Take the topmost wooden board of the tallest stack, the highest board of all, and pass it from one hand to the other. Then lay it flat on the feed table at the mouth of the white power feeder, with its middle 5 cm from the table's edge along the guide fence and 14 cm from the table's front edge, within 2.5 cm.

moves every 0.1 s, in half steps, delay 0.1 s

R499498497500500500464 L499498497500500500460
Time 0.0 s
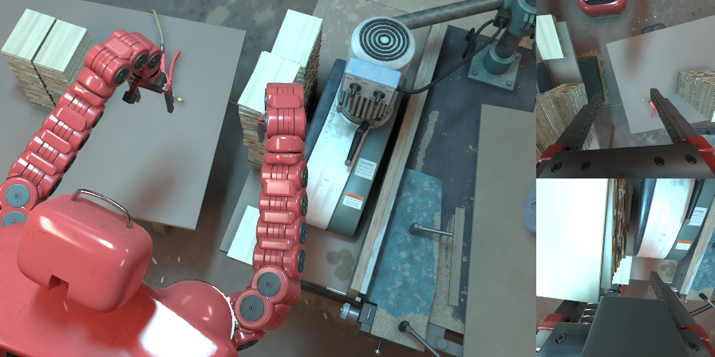C566 R518896448500600500594500467080e518834399 L439896476500600500406500533080e408834438

R508498493500502500500 L502498501503502499460
R521498487500506500500 L507498504505508499460
R548498477500512500500 L516496512511516497460
R577498464500518500500 L527494521516526496460e513518498
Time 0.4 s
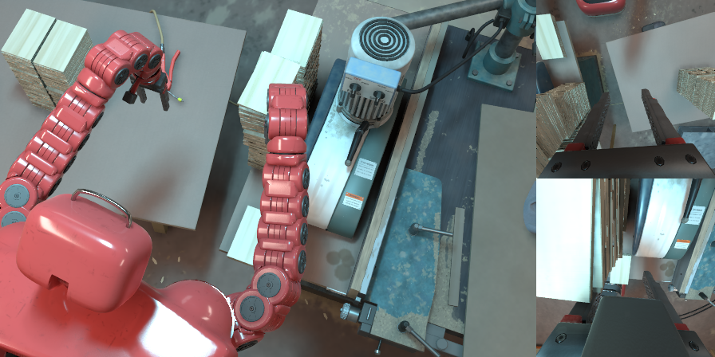C566 R520896447500600500594500465050e519834399 L439897477501600502407500536045e408835438

R600500459503524499500e535492479 L536494526521534496463e519530495
R609502460506528497500e562502457 L542492527524538495500e520538493
R600506471512530495500e555524461 L544490528525538496500
R590510485518532492500 L542488527527538497500
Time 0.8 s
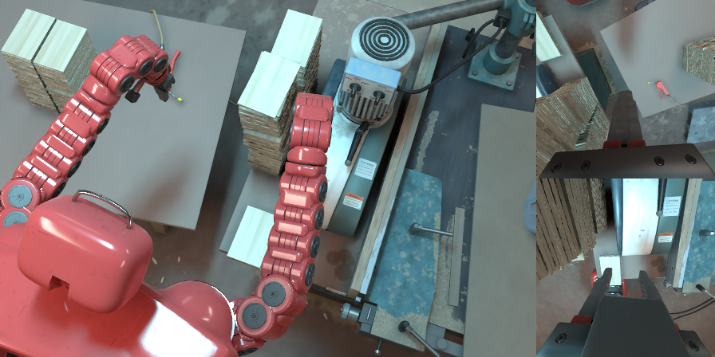C566 R537897441501600502588500452044e528834393 L446896482505599513415497553000e410839437

R575516502522534490500 L541486524529540498500
R564516517528534488500 L540482523529540498500
R544516523527528490500 L536484518526534499500
R529510522523522493500 L527486513522526499500
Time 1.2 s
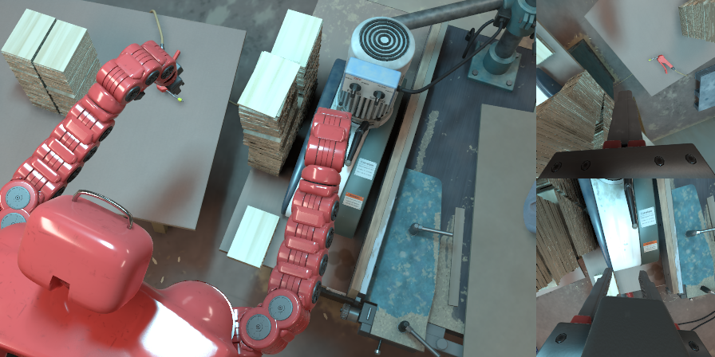C566 R551900442508599514576503435044e534840385 L453893486510596527430487571000e412840434

R515508518517516494500 L520488509516518500500
R509504517515512495500 L515488506513516501500
R509502517515510495500 L518488506512516500500
R508500521519510495500 L520488505514518499500
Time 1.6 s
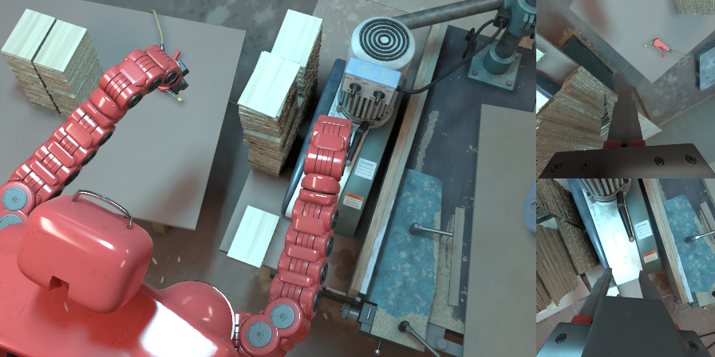C566 R554901445513596523570507429044e535844382 L457892488514593535439480577000e413841431

R511506520524514495500e425632549 L523484509518520501500e568586479
R512514519525520496500e407634557 L524488507520522502500e578582474
R518524513529528498500e398620552 L527486509522526506500e575560470
R514534508532534500500e398604540 L532480509526530506500e567542469
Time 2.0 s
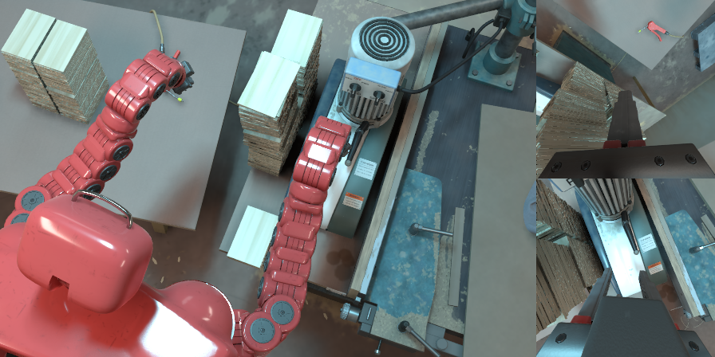C566 R556900451518592535566515427044e528857386 L462889490519589542450472582000e421852428

R510524511535532500500e407584532 L537472508530532508500e565536464
R508510514538528499500e422570526 L539466504533532510500e562530462
R505506512538524499500e433568519 L540468503535532511500e558528460
R502504508538524499500e442566508 L542462504535532511500e554524460
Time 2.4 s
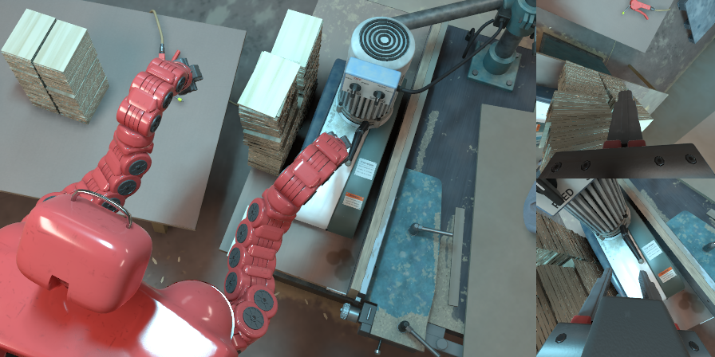C566 R559904453525583550552533421044e512873392 L468885492524581553468455583000e432859422

R500502504538522502500 L539462500535530511500e553524461
R499496502540522503500e451556488 L539460497535530511500e553524464
R494496494541520505500e459558483 L538456494537528512500e553522464
R493492492543518506500e459556479 L538458494538528515500e551524467
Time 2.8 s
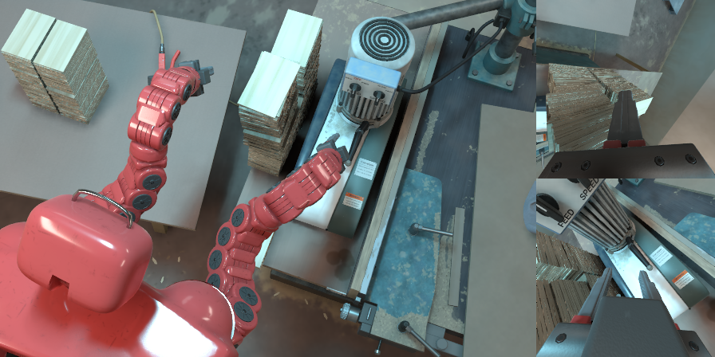C566 R559905454531570565540552425044e502883391 L476878492531571564487437576000e442862415

R492492486542518508500e461554472 L537456492538526515500e549524468
R488492481542516511500e463550469 L537456489539526516500e543524470
R487488474541514513500e462546466 L536450486539524516500e538522467
R485486470541512513500e466548464 L538450483539524516500e533520468
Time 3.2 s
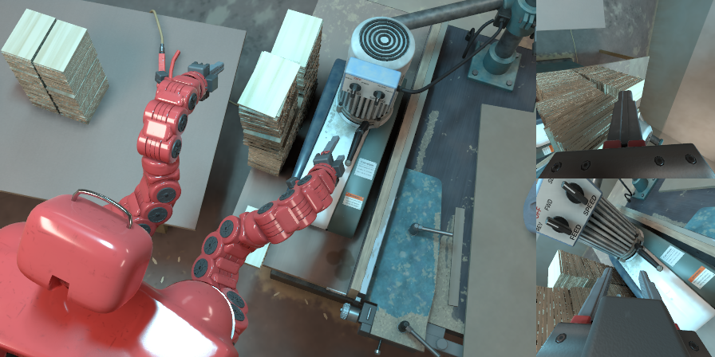C566 R557904451534553577530572437044e494893387 L482871491536558573505421561000e450866408

R482486464543510514500e465544461 L546454481536524514500
R482484459543510514500e464544458 L560464480531528511500
R481484454542508515500e464544454 L584480479524534507500
R481484449541506517500e476550449 L604494477514538504500e500516516
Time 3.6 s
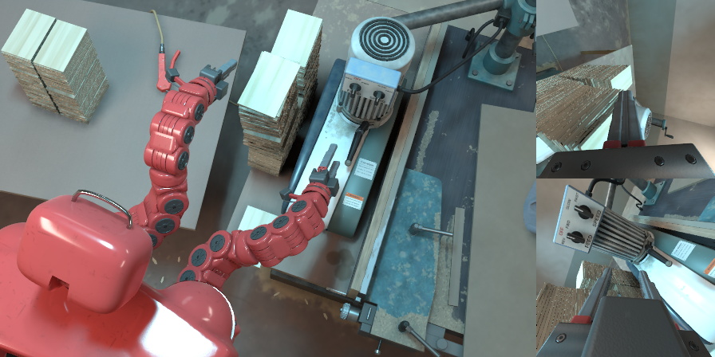C566 R555902445536535587520588457044e488900380 L491863488544546577520411541000e455869403

R484484449539504516500e500576437 L600504480507534500500
R485486450534502513500e525604417 L581508480504524498500
R485486454531500511500e544612401 L561512482501518498500
R482488452530498513500e553608381 L547512483
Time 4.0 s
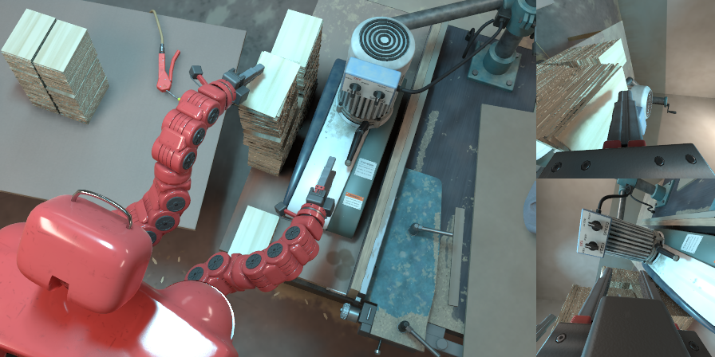C566 R552900436536518591510597477044e486912369 L508864485557543570527409533000e455871405

R477488445533498515500e550592367 L533508487
R478492446530496515500e538570376 L518506489499502497500
R480494456525496512500e521546404
R488496472516498509500e512524444
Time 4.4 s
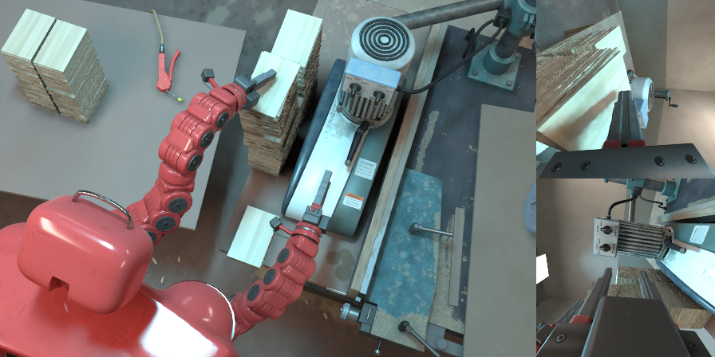C566 R549898427534504594503600495044e494929348 L514866483560543568528409532000e456872405

hold
hold
hold
hold
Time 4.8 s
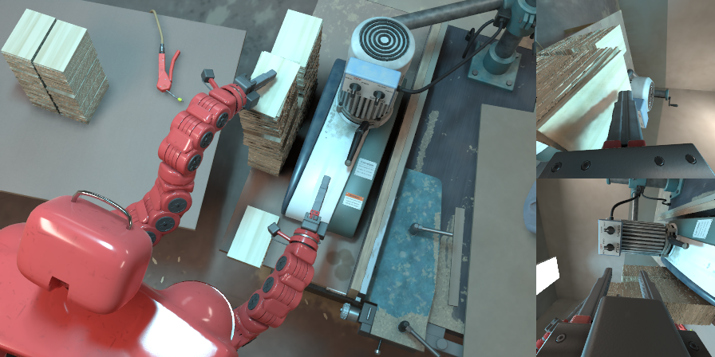C566 R548897425534500594500600500044e495932341 L514866483560543568528409532000e456872405

hold
hold
hold
L495494497
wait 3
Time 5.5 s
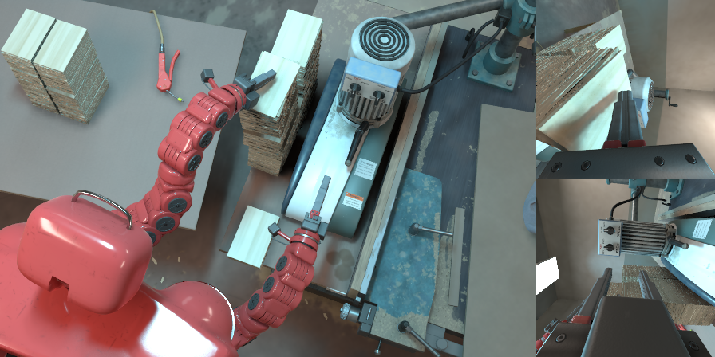C566 R548897425534500594500600500044e495932341 L514866482560543568528410532000e456872405

hold
L499500497
L499506497
L498510496
L497512498
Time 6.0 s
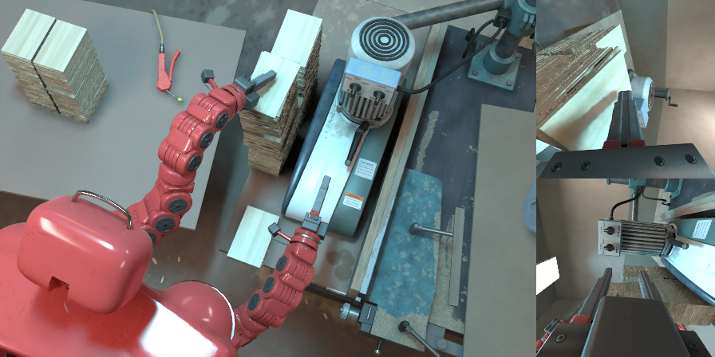C566 R548897425534500594500600500044e495932341 L514867482560542568528409532000e456872404

L497512498
L498512499
L498510499
L498510496
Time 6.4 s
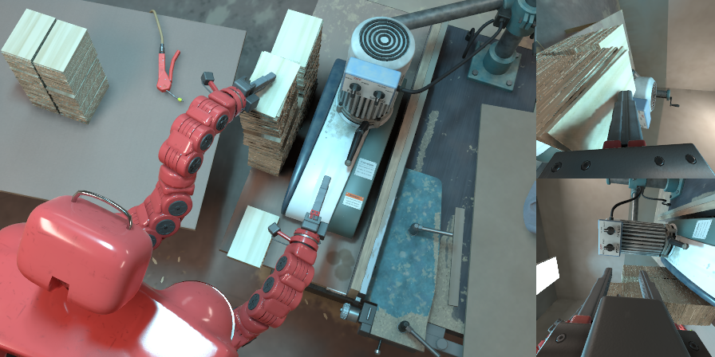C566 R548897425534500594500600500044e495932341 L514870482560543568528410532000e456874404

L497498498
hold
L498496499
hold
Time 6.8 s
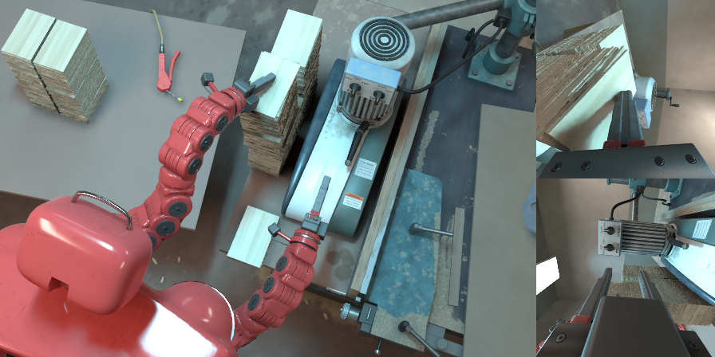C566 R548897425534500594500600500044e495932341 L514870482560542568528409532000e456875403

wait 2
L497500494
L494500487
L488500472
L483500462
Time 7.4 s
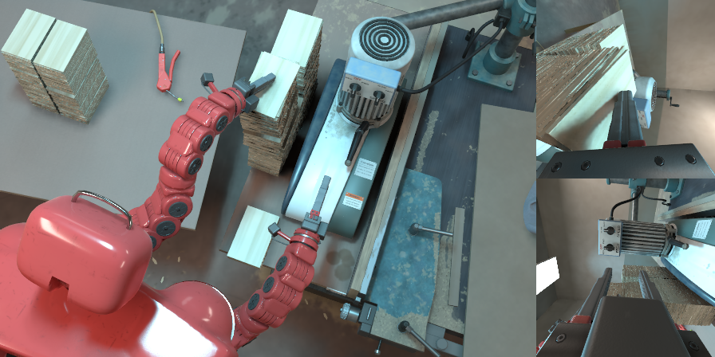C566 R548897425534500594500600500044e495932341 L514870482560542568528409532000e457875403

L481500454
L479500453
L481500461
L485502470
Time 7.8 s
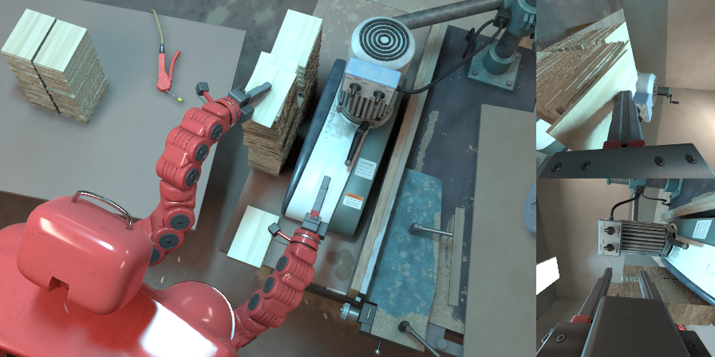C566 R548897425534500594500600500044e495932341 L511870475560542568528409532000e459875394

hold
L495502493
hold
hold
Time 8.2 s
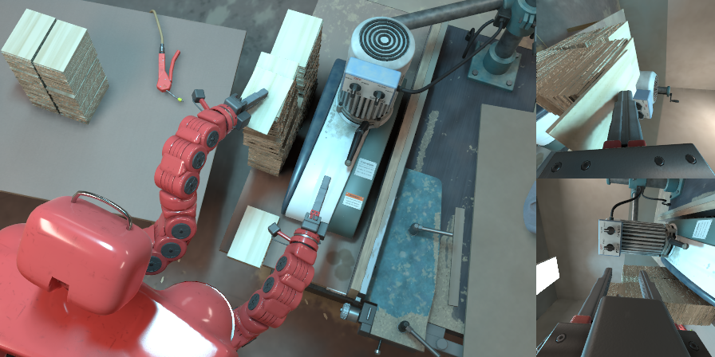C566 R548897425534500594500600500044e495932341 L509870471560542568528409532000e461876390

L498494496500502500500
L494488494
L484482488503510495500
Re503500499 L470480480506518490500e478512506
L454484471509526484500e462524506
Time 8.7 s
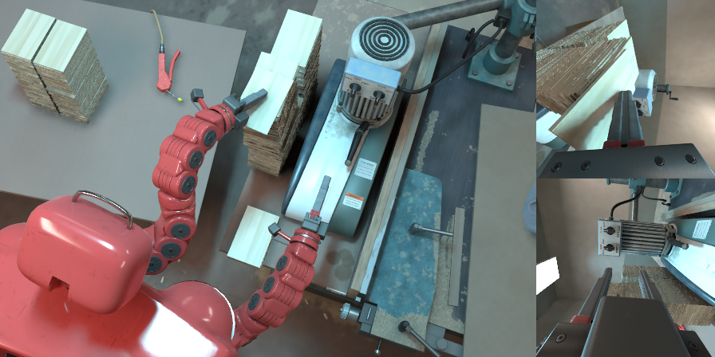C566 R548897425534500594500600500044e495932341 L508868470563541566528409530000e460875390

L446490466513532482500
L441496463512536479500
L436496463513538478500e432540525
Re498500503 L438498459512538479500e425550537
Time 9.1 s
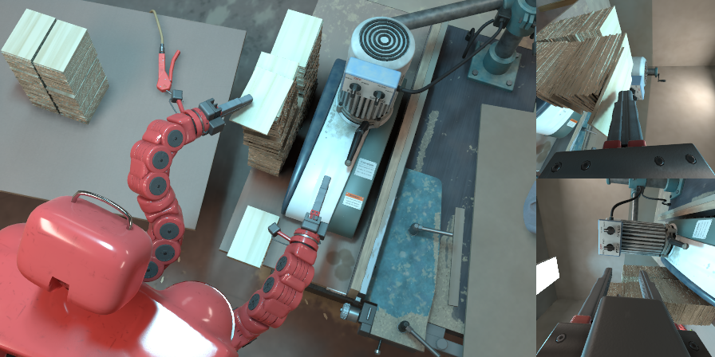C566 R548897425534500594500600500044e495932341 L499867464579528555521404519000e453880391

L435496460515538479500e419554543
L439498458514538480500e418552545
L437498461512538479530e417546542
L447510464511536481500e424548535
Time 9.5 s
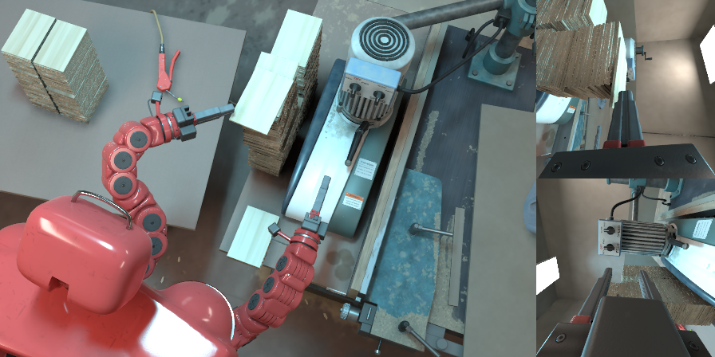C566 R548897425534500594500600500044e495932341 L489867458591514538512401507000e441888396

L459520471509532480500e435552524
L475528479507524483500e451552516
L489528487503516488500e468544511
L494516494
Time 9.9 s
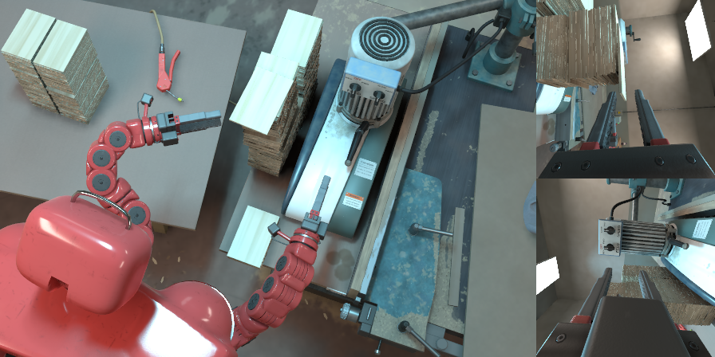C566 R548897425534500594500600500044e495932341 L482871453597502522502400500030e429897401

hold
hold
hold
L512500500e500510504
L526500503e499518509
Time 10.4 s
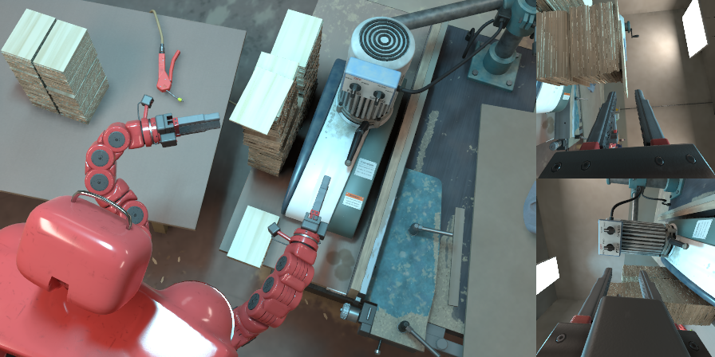C566 R548897425534500594500600500044e495932341 L482872453598500520500400500030e427900402

L545498506e500528516
L557496510501500498500
L555498509
L544496507
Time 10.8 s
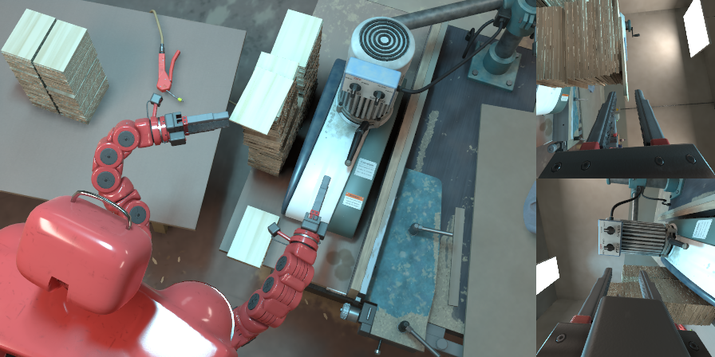C566 R548897425534500594500600500044e495932341 L489873454598501520501400500030e427904404

L524496502
L509496501
hold
L499498497500500500470
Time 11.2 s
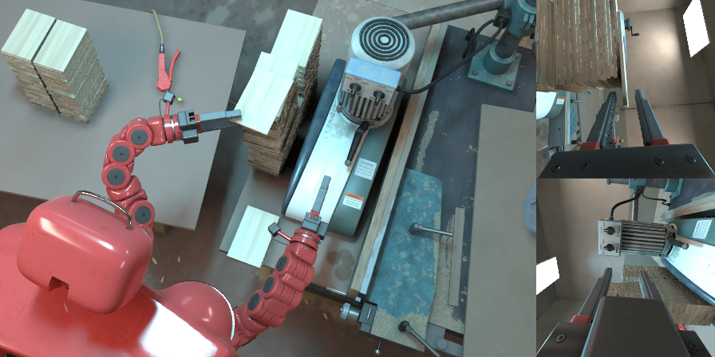C566 R548897425534500594500600500044e495932341 L495872456598500520500400500030e430904404

hold
hold
L497498498
hold
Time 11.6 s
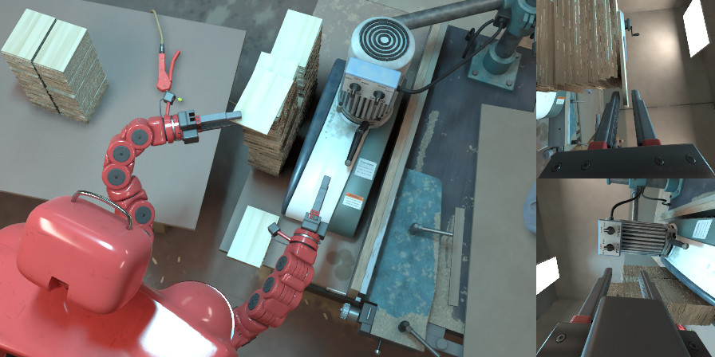C566 R548897425534500594500600500044e495932341 L495873456598500520500400500012e430904404

hold
L498496499
L498490499
L500482496
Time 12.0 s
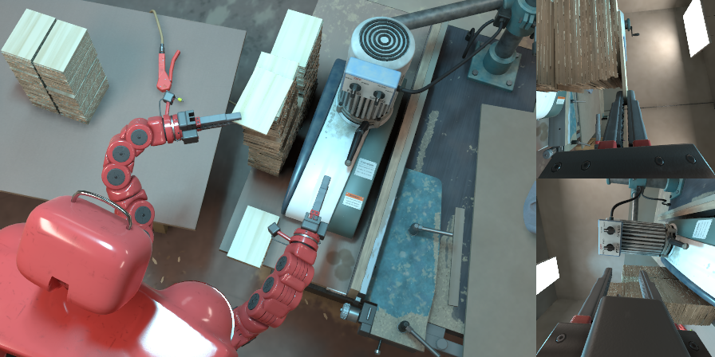C566 R548897425534500594500600500044e495932341 L495873456598500520500400500005e430904404

L513476486
L529474475
L555480458
L575490442
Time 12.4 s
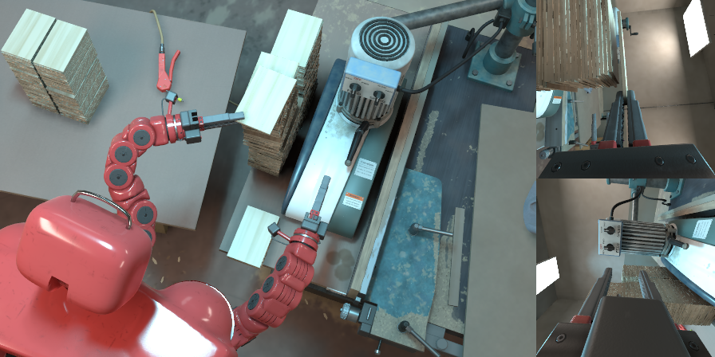C566 R548897425534500594500600500044e495932341 L498869453598500520500400500005e432902404

L591498431
L595504428
L587512435
L575528442e538524439
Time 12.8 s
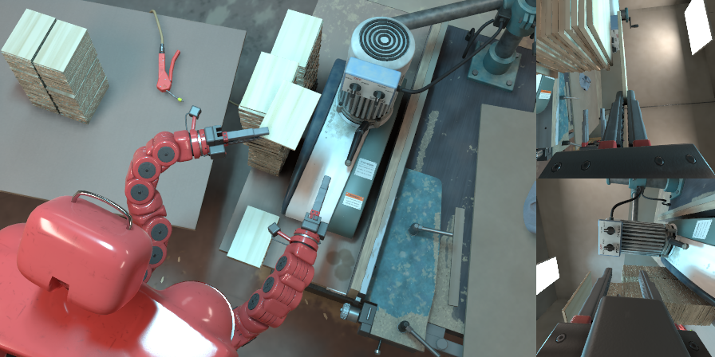C566 R548897425534500594500600500044e495932341 L513869442598500519500400500005e441903395

L552558459e519540444
L533588475
L517608487
L515612490
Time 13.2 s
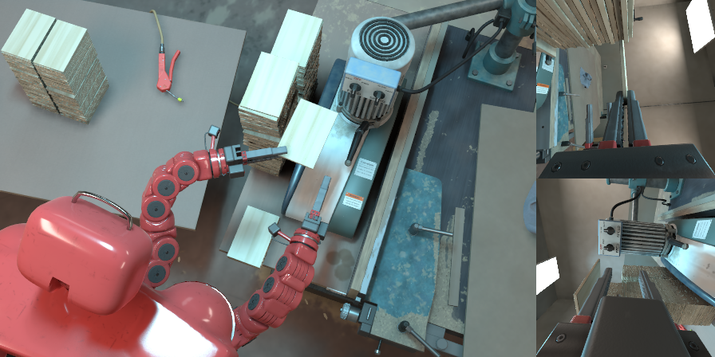C566 R548897425534500594500600500044e495932341 L523880436598500520500400500005e445909385

L527594486
L545566478
L567536469
L578516462e537496473
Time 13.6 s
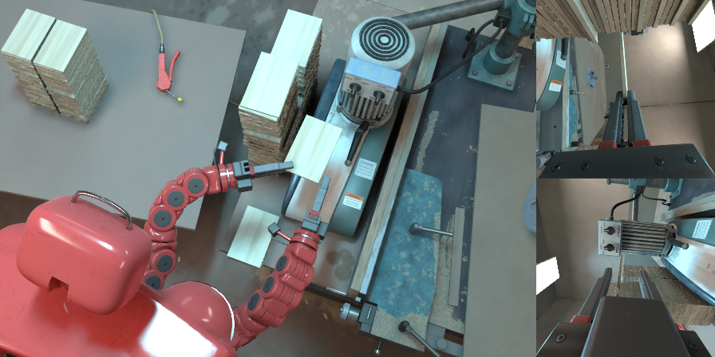C566 R548897425534500594500600500044e495932341 L529896433598500519500400500005e443919381

L569500466
L551496472
L528494484
hold
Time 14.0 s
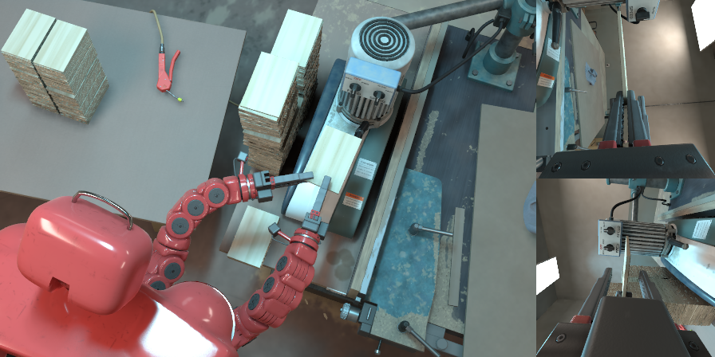C566 R548897425534500594500600500044e495932341 L540898428598500519500400500005e448919377

hold
L497496498
hold
R497496498500500500460
R497498498500500500460
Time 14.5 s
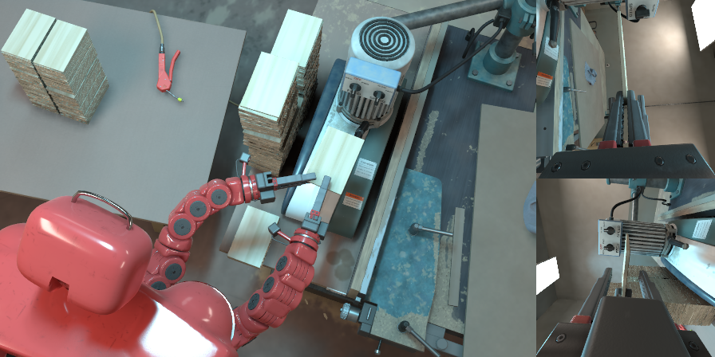C566 R548897425534500594500600500044e495932341 L541897427598500520500400500005e449918376

R498498499500500500460
R498498499500500500466
hold
hold
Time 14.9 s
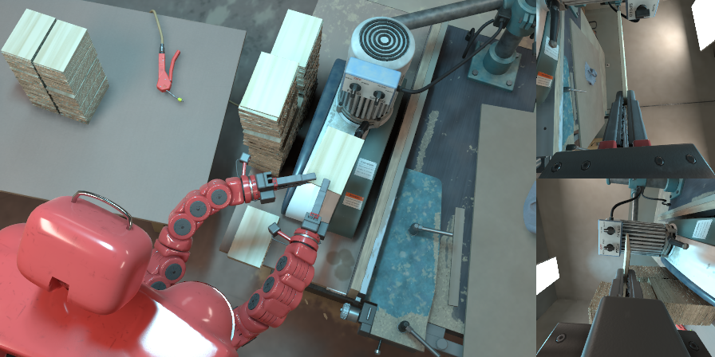C566 R548897425534500594500600500005e495932341 L541897427598500520500400500005e449918376

L498496499500500500525
hold
hold
hold
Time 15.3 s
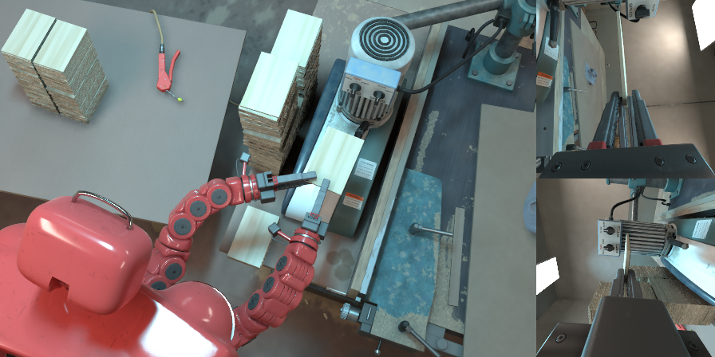C566 R548897425534501594500600500005e495932341 L541897427598500520500400500028e449918376

R499496497 L494498499
R506498490e514502487 L480498495
R517498480e520502482 L461496491
R529504462 L437496484
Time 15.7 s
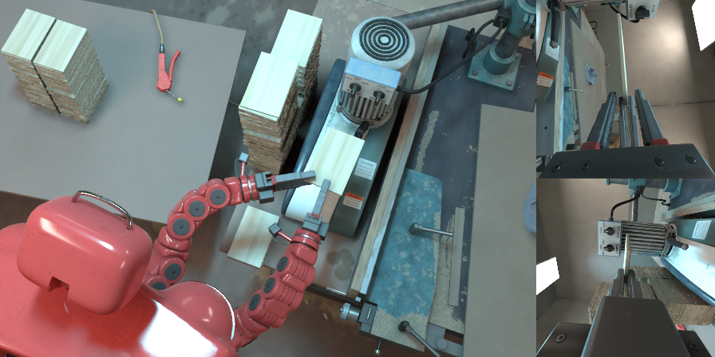C566 R549898424534501594500600499005e495932341 L540897427598500520500400500030e449918376

R538512446 L420498479
R537536433 L421500481
R525560429500498500500 L437500484
R510584427500496500500 L463498492
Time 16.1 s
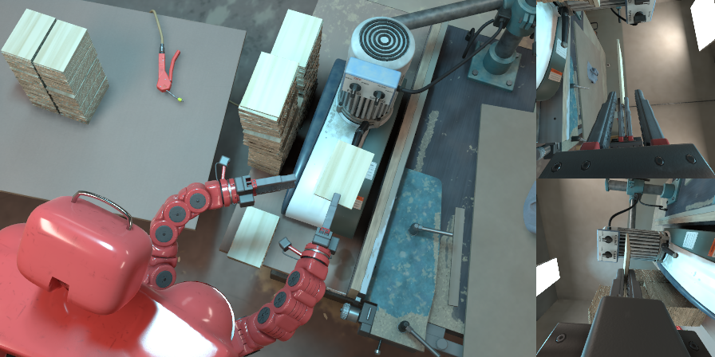C566 R555901415534500594500600500005e499933335 L527897425598500520500400500030e443921371

R498600427500496500500
R492606426500496500500
R491610425500496500500
R491612425500496500500 L497498498
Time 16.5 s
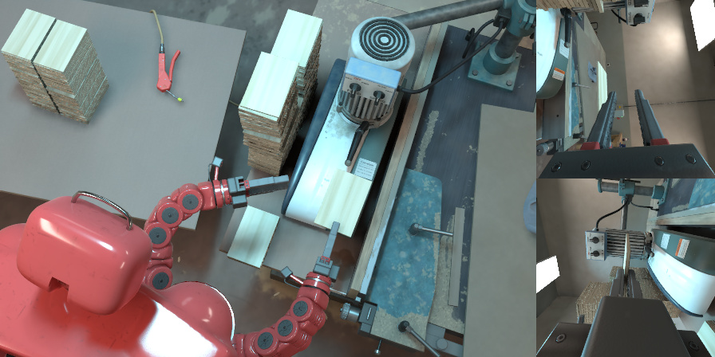C566 R555919402531500595500600500005e492940326 L524897424598500520500400500030e441921370

R492610426498496499500
R491612428497496501500
R491610428497496501500
R492610430497496501500
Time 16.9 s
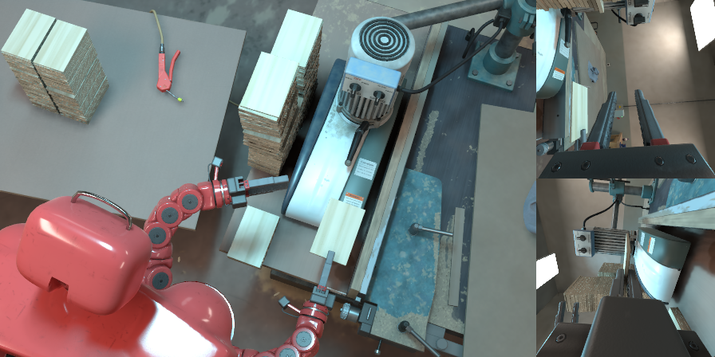C566 R554939389529499596500600501005e485946321 L524897424598500520500400500030e441921370

R495612437498496499500
R500610452498496499500
R507606465
R507602481
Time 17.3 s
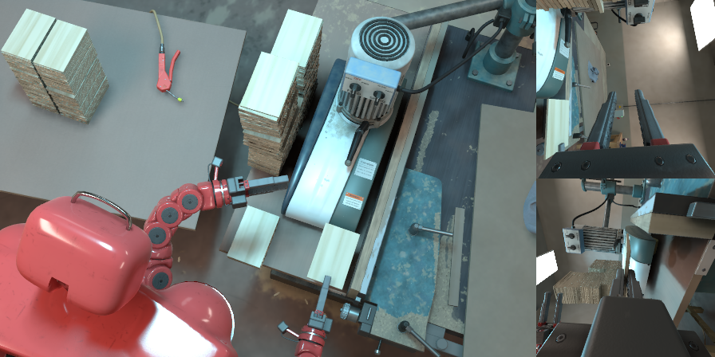C566 R554959379527499596501600501005e486951315 L524897424598500520500400500030e441921370

R510596487
R507584495
R504572498
R501550498
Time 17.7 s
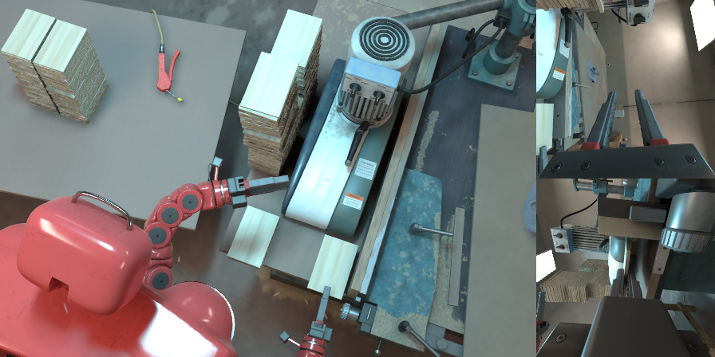C566 R556975377527499596500600501005e492954312 L524897424598500520500400500030e441921370

R497534498
hold
R498504499
hold
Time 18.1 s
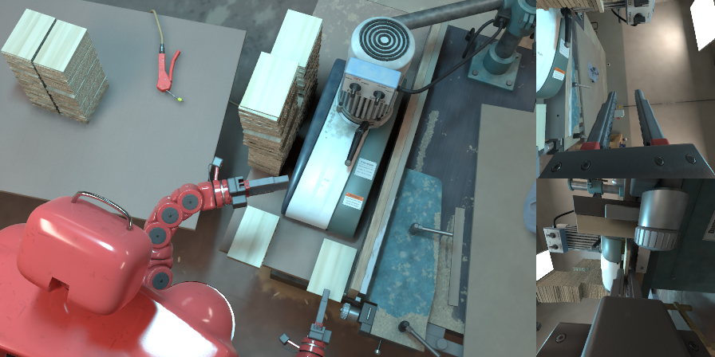C566 R556981377527500596500600500005e495955311 L524897424598500520500400500030e441921370

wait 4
R497496498
R497494498
hold
hold
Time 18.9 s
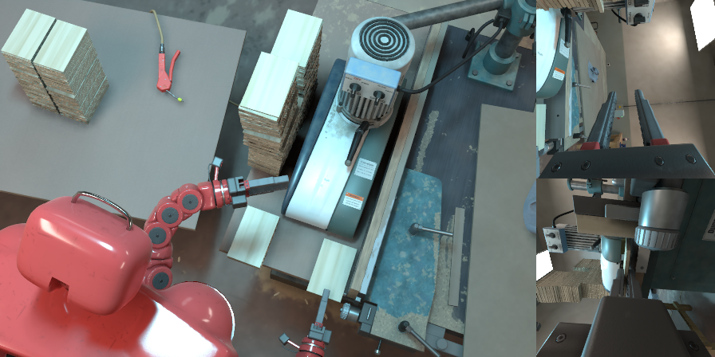C566 R556981377527500596500600500005e495955311 L524897424598500520500400500030e441921370

hold
R499498497
R501500498
R504504498
R507506500
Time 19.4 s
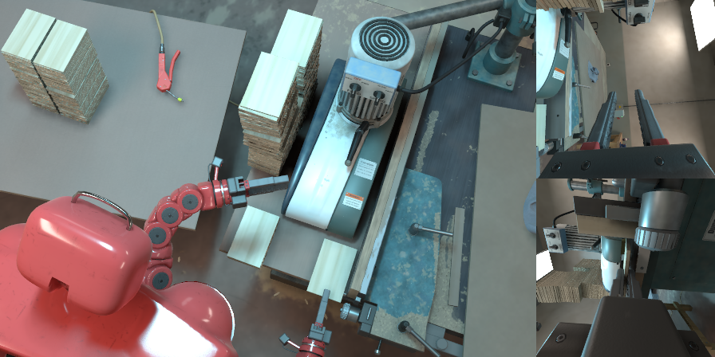C566 R556981377527500596500600500005e495955311 L524897424598500520500400500030e441921370

R507508500
R507508500
R505508499
R501510498
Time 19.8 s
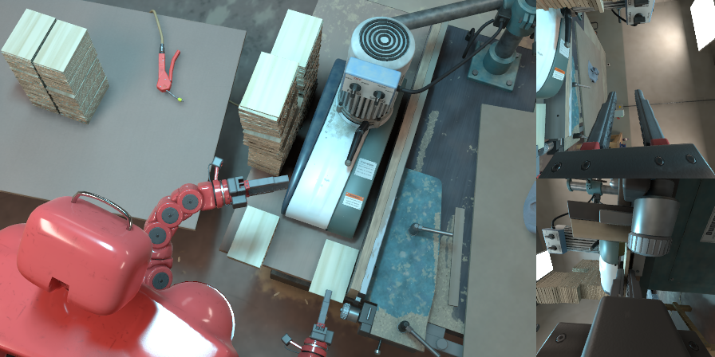C566 R557983377527500596500600500005e497955311 L524897424598500520500400500030e441921370

R498512499
R497512498
R498510499
R498496499
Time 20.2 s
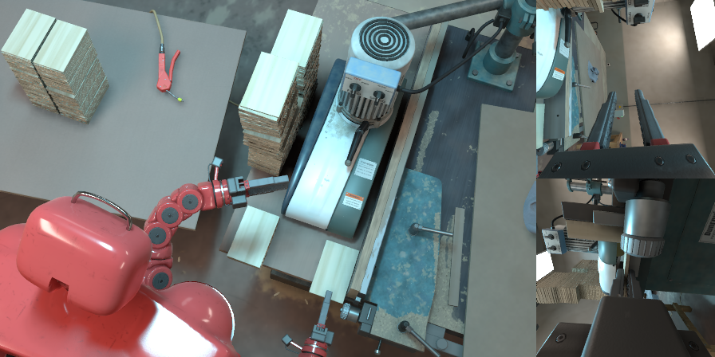C566 R558985377527499596500600501005e500955310 L524897424598500520500400500030e441921370

R498496499
hold
hold
hold
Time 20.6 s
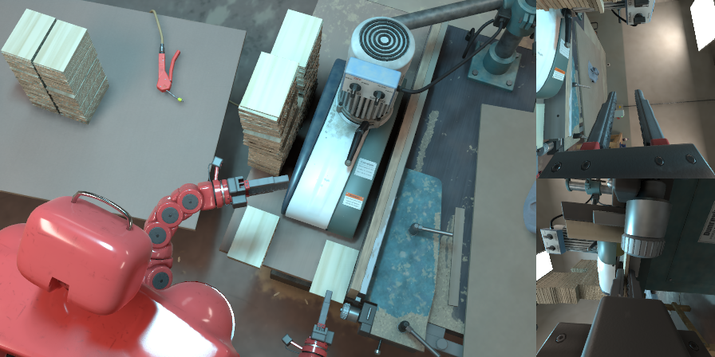C566 R558985377527500596500600500005e499955311 L524897424598500520500400500030e441922370

hold
R498498499500500500515
R498498499
hold
hold
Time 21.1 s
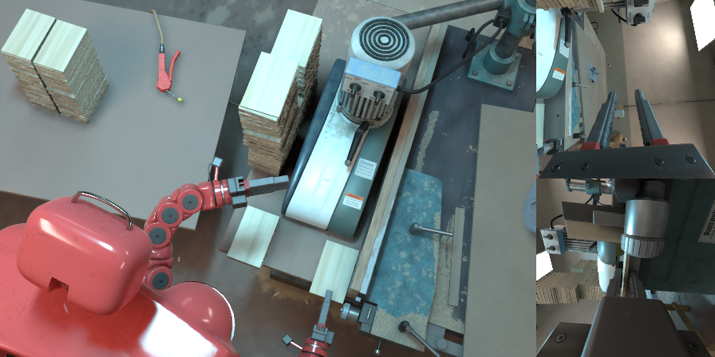C566 R558985377527500596500600500020e499955310 L524897424598500520500400500030e441921370

R495498493497500501500
R486498473486504504500
R476498454474506508500
R475482460465508512500e419480480
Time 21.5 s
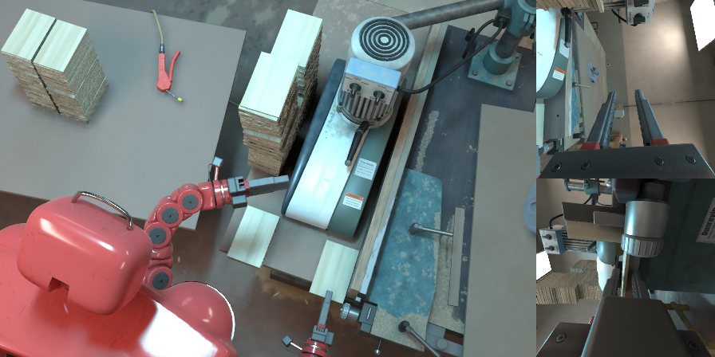C566 R557985376527503596499600497020e497955310 L524897424598500520500400500030e441921370

R485464482463510511500
R500460516473508507500
R509474540
R520488558
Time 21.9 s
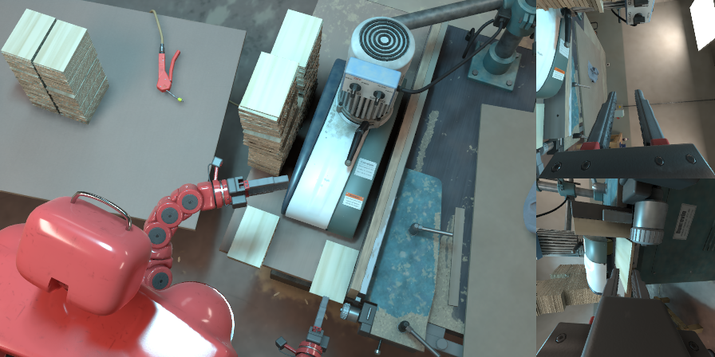C566 R554981371531525592492597476020e485951308 L524897424598500519500400500030e441921370

R522496569
R524498570
R522496569
R519496559
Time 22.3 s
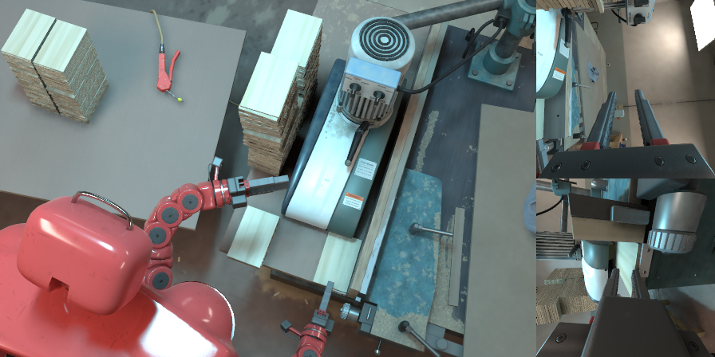C566 R559980382532526591491596475019e488951314 L524897424598500520500400500030e441921370

R514496543
R507496523
hold
hold
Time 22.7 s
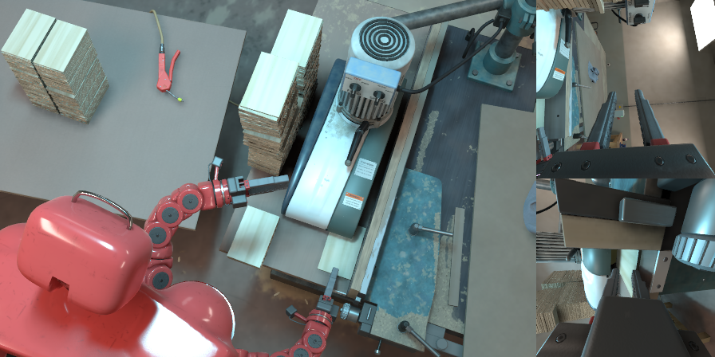C566 R562980391532526591491597475020e492951319 L524897424598500520500400500030e441921370

hold
hold
R492496486
R488490470
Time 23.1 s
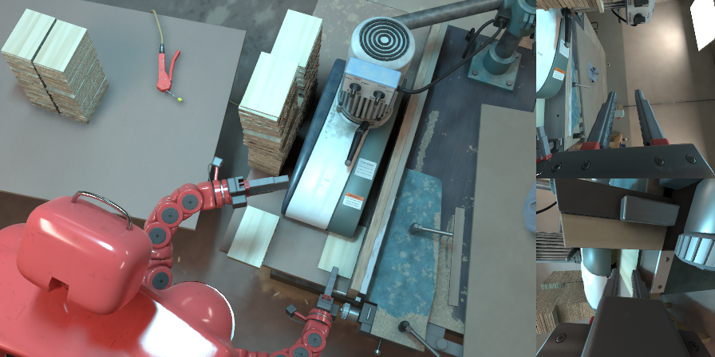C566 R562980391532526591491596475020e492951319 L524897424598500520500400500030e441921370

R481474445
R477454429
R474438418
R470432420
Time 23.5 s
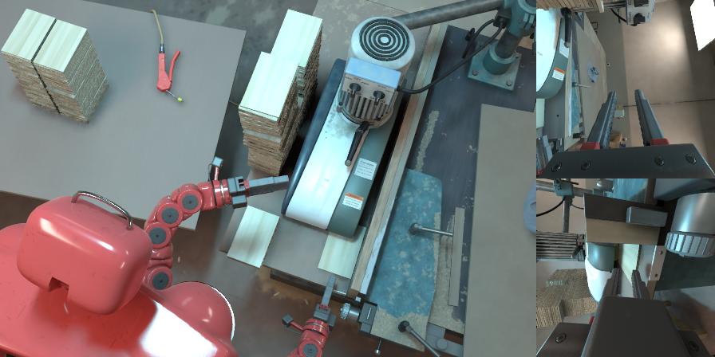C566 R558975382532527591491596475020e488950314 L524897424598500519500400500030e441921370

R474438434
R480452451
R488472472
R496486486
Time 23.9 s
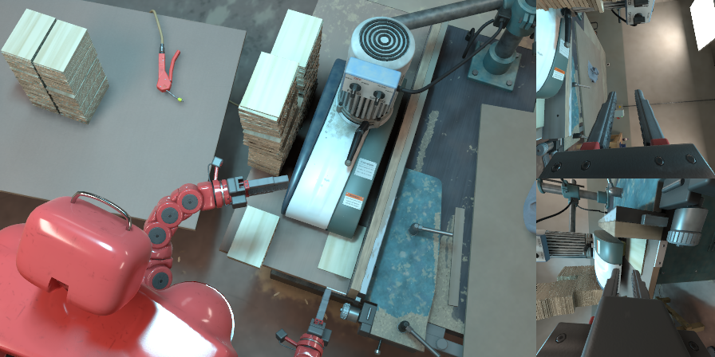C566 R554966371532527591491596475020e483947307 L524897424598500520500400500030e441921370

hold
hold
hold
hold
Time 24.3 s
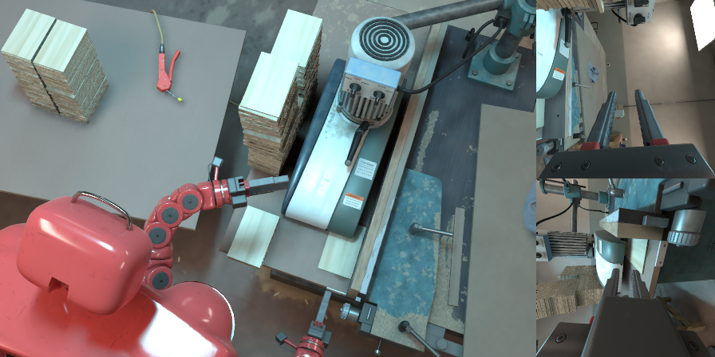C566 R554965370532526591491596475020e482947306 L524897424598500520500400500030e441921370

hold
hold
hold
hold
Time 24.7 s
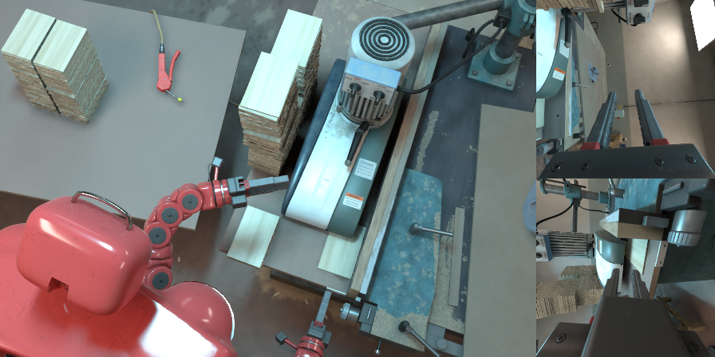C566 R554965370532526591491596475020e483947306 L524897424598500520500400500030e441921370

hold
hold
hold
hold
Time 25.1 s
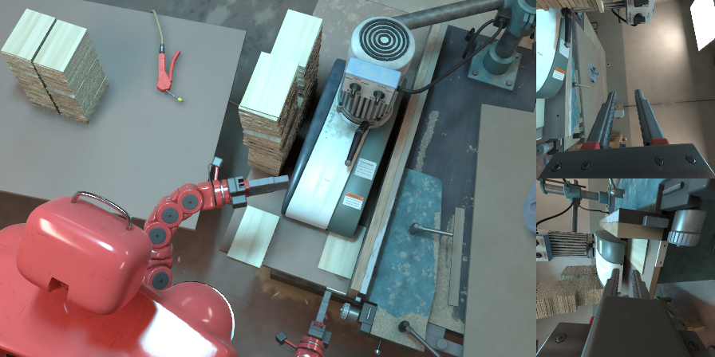C566 R554965370532526591491596475020e483947306 L524897424598500520500400500030e441921370

done
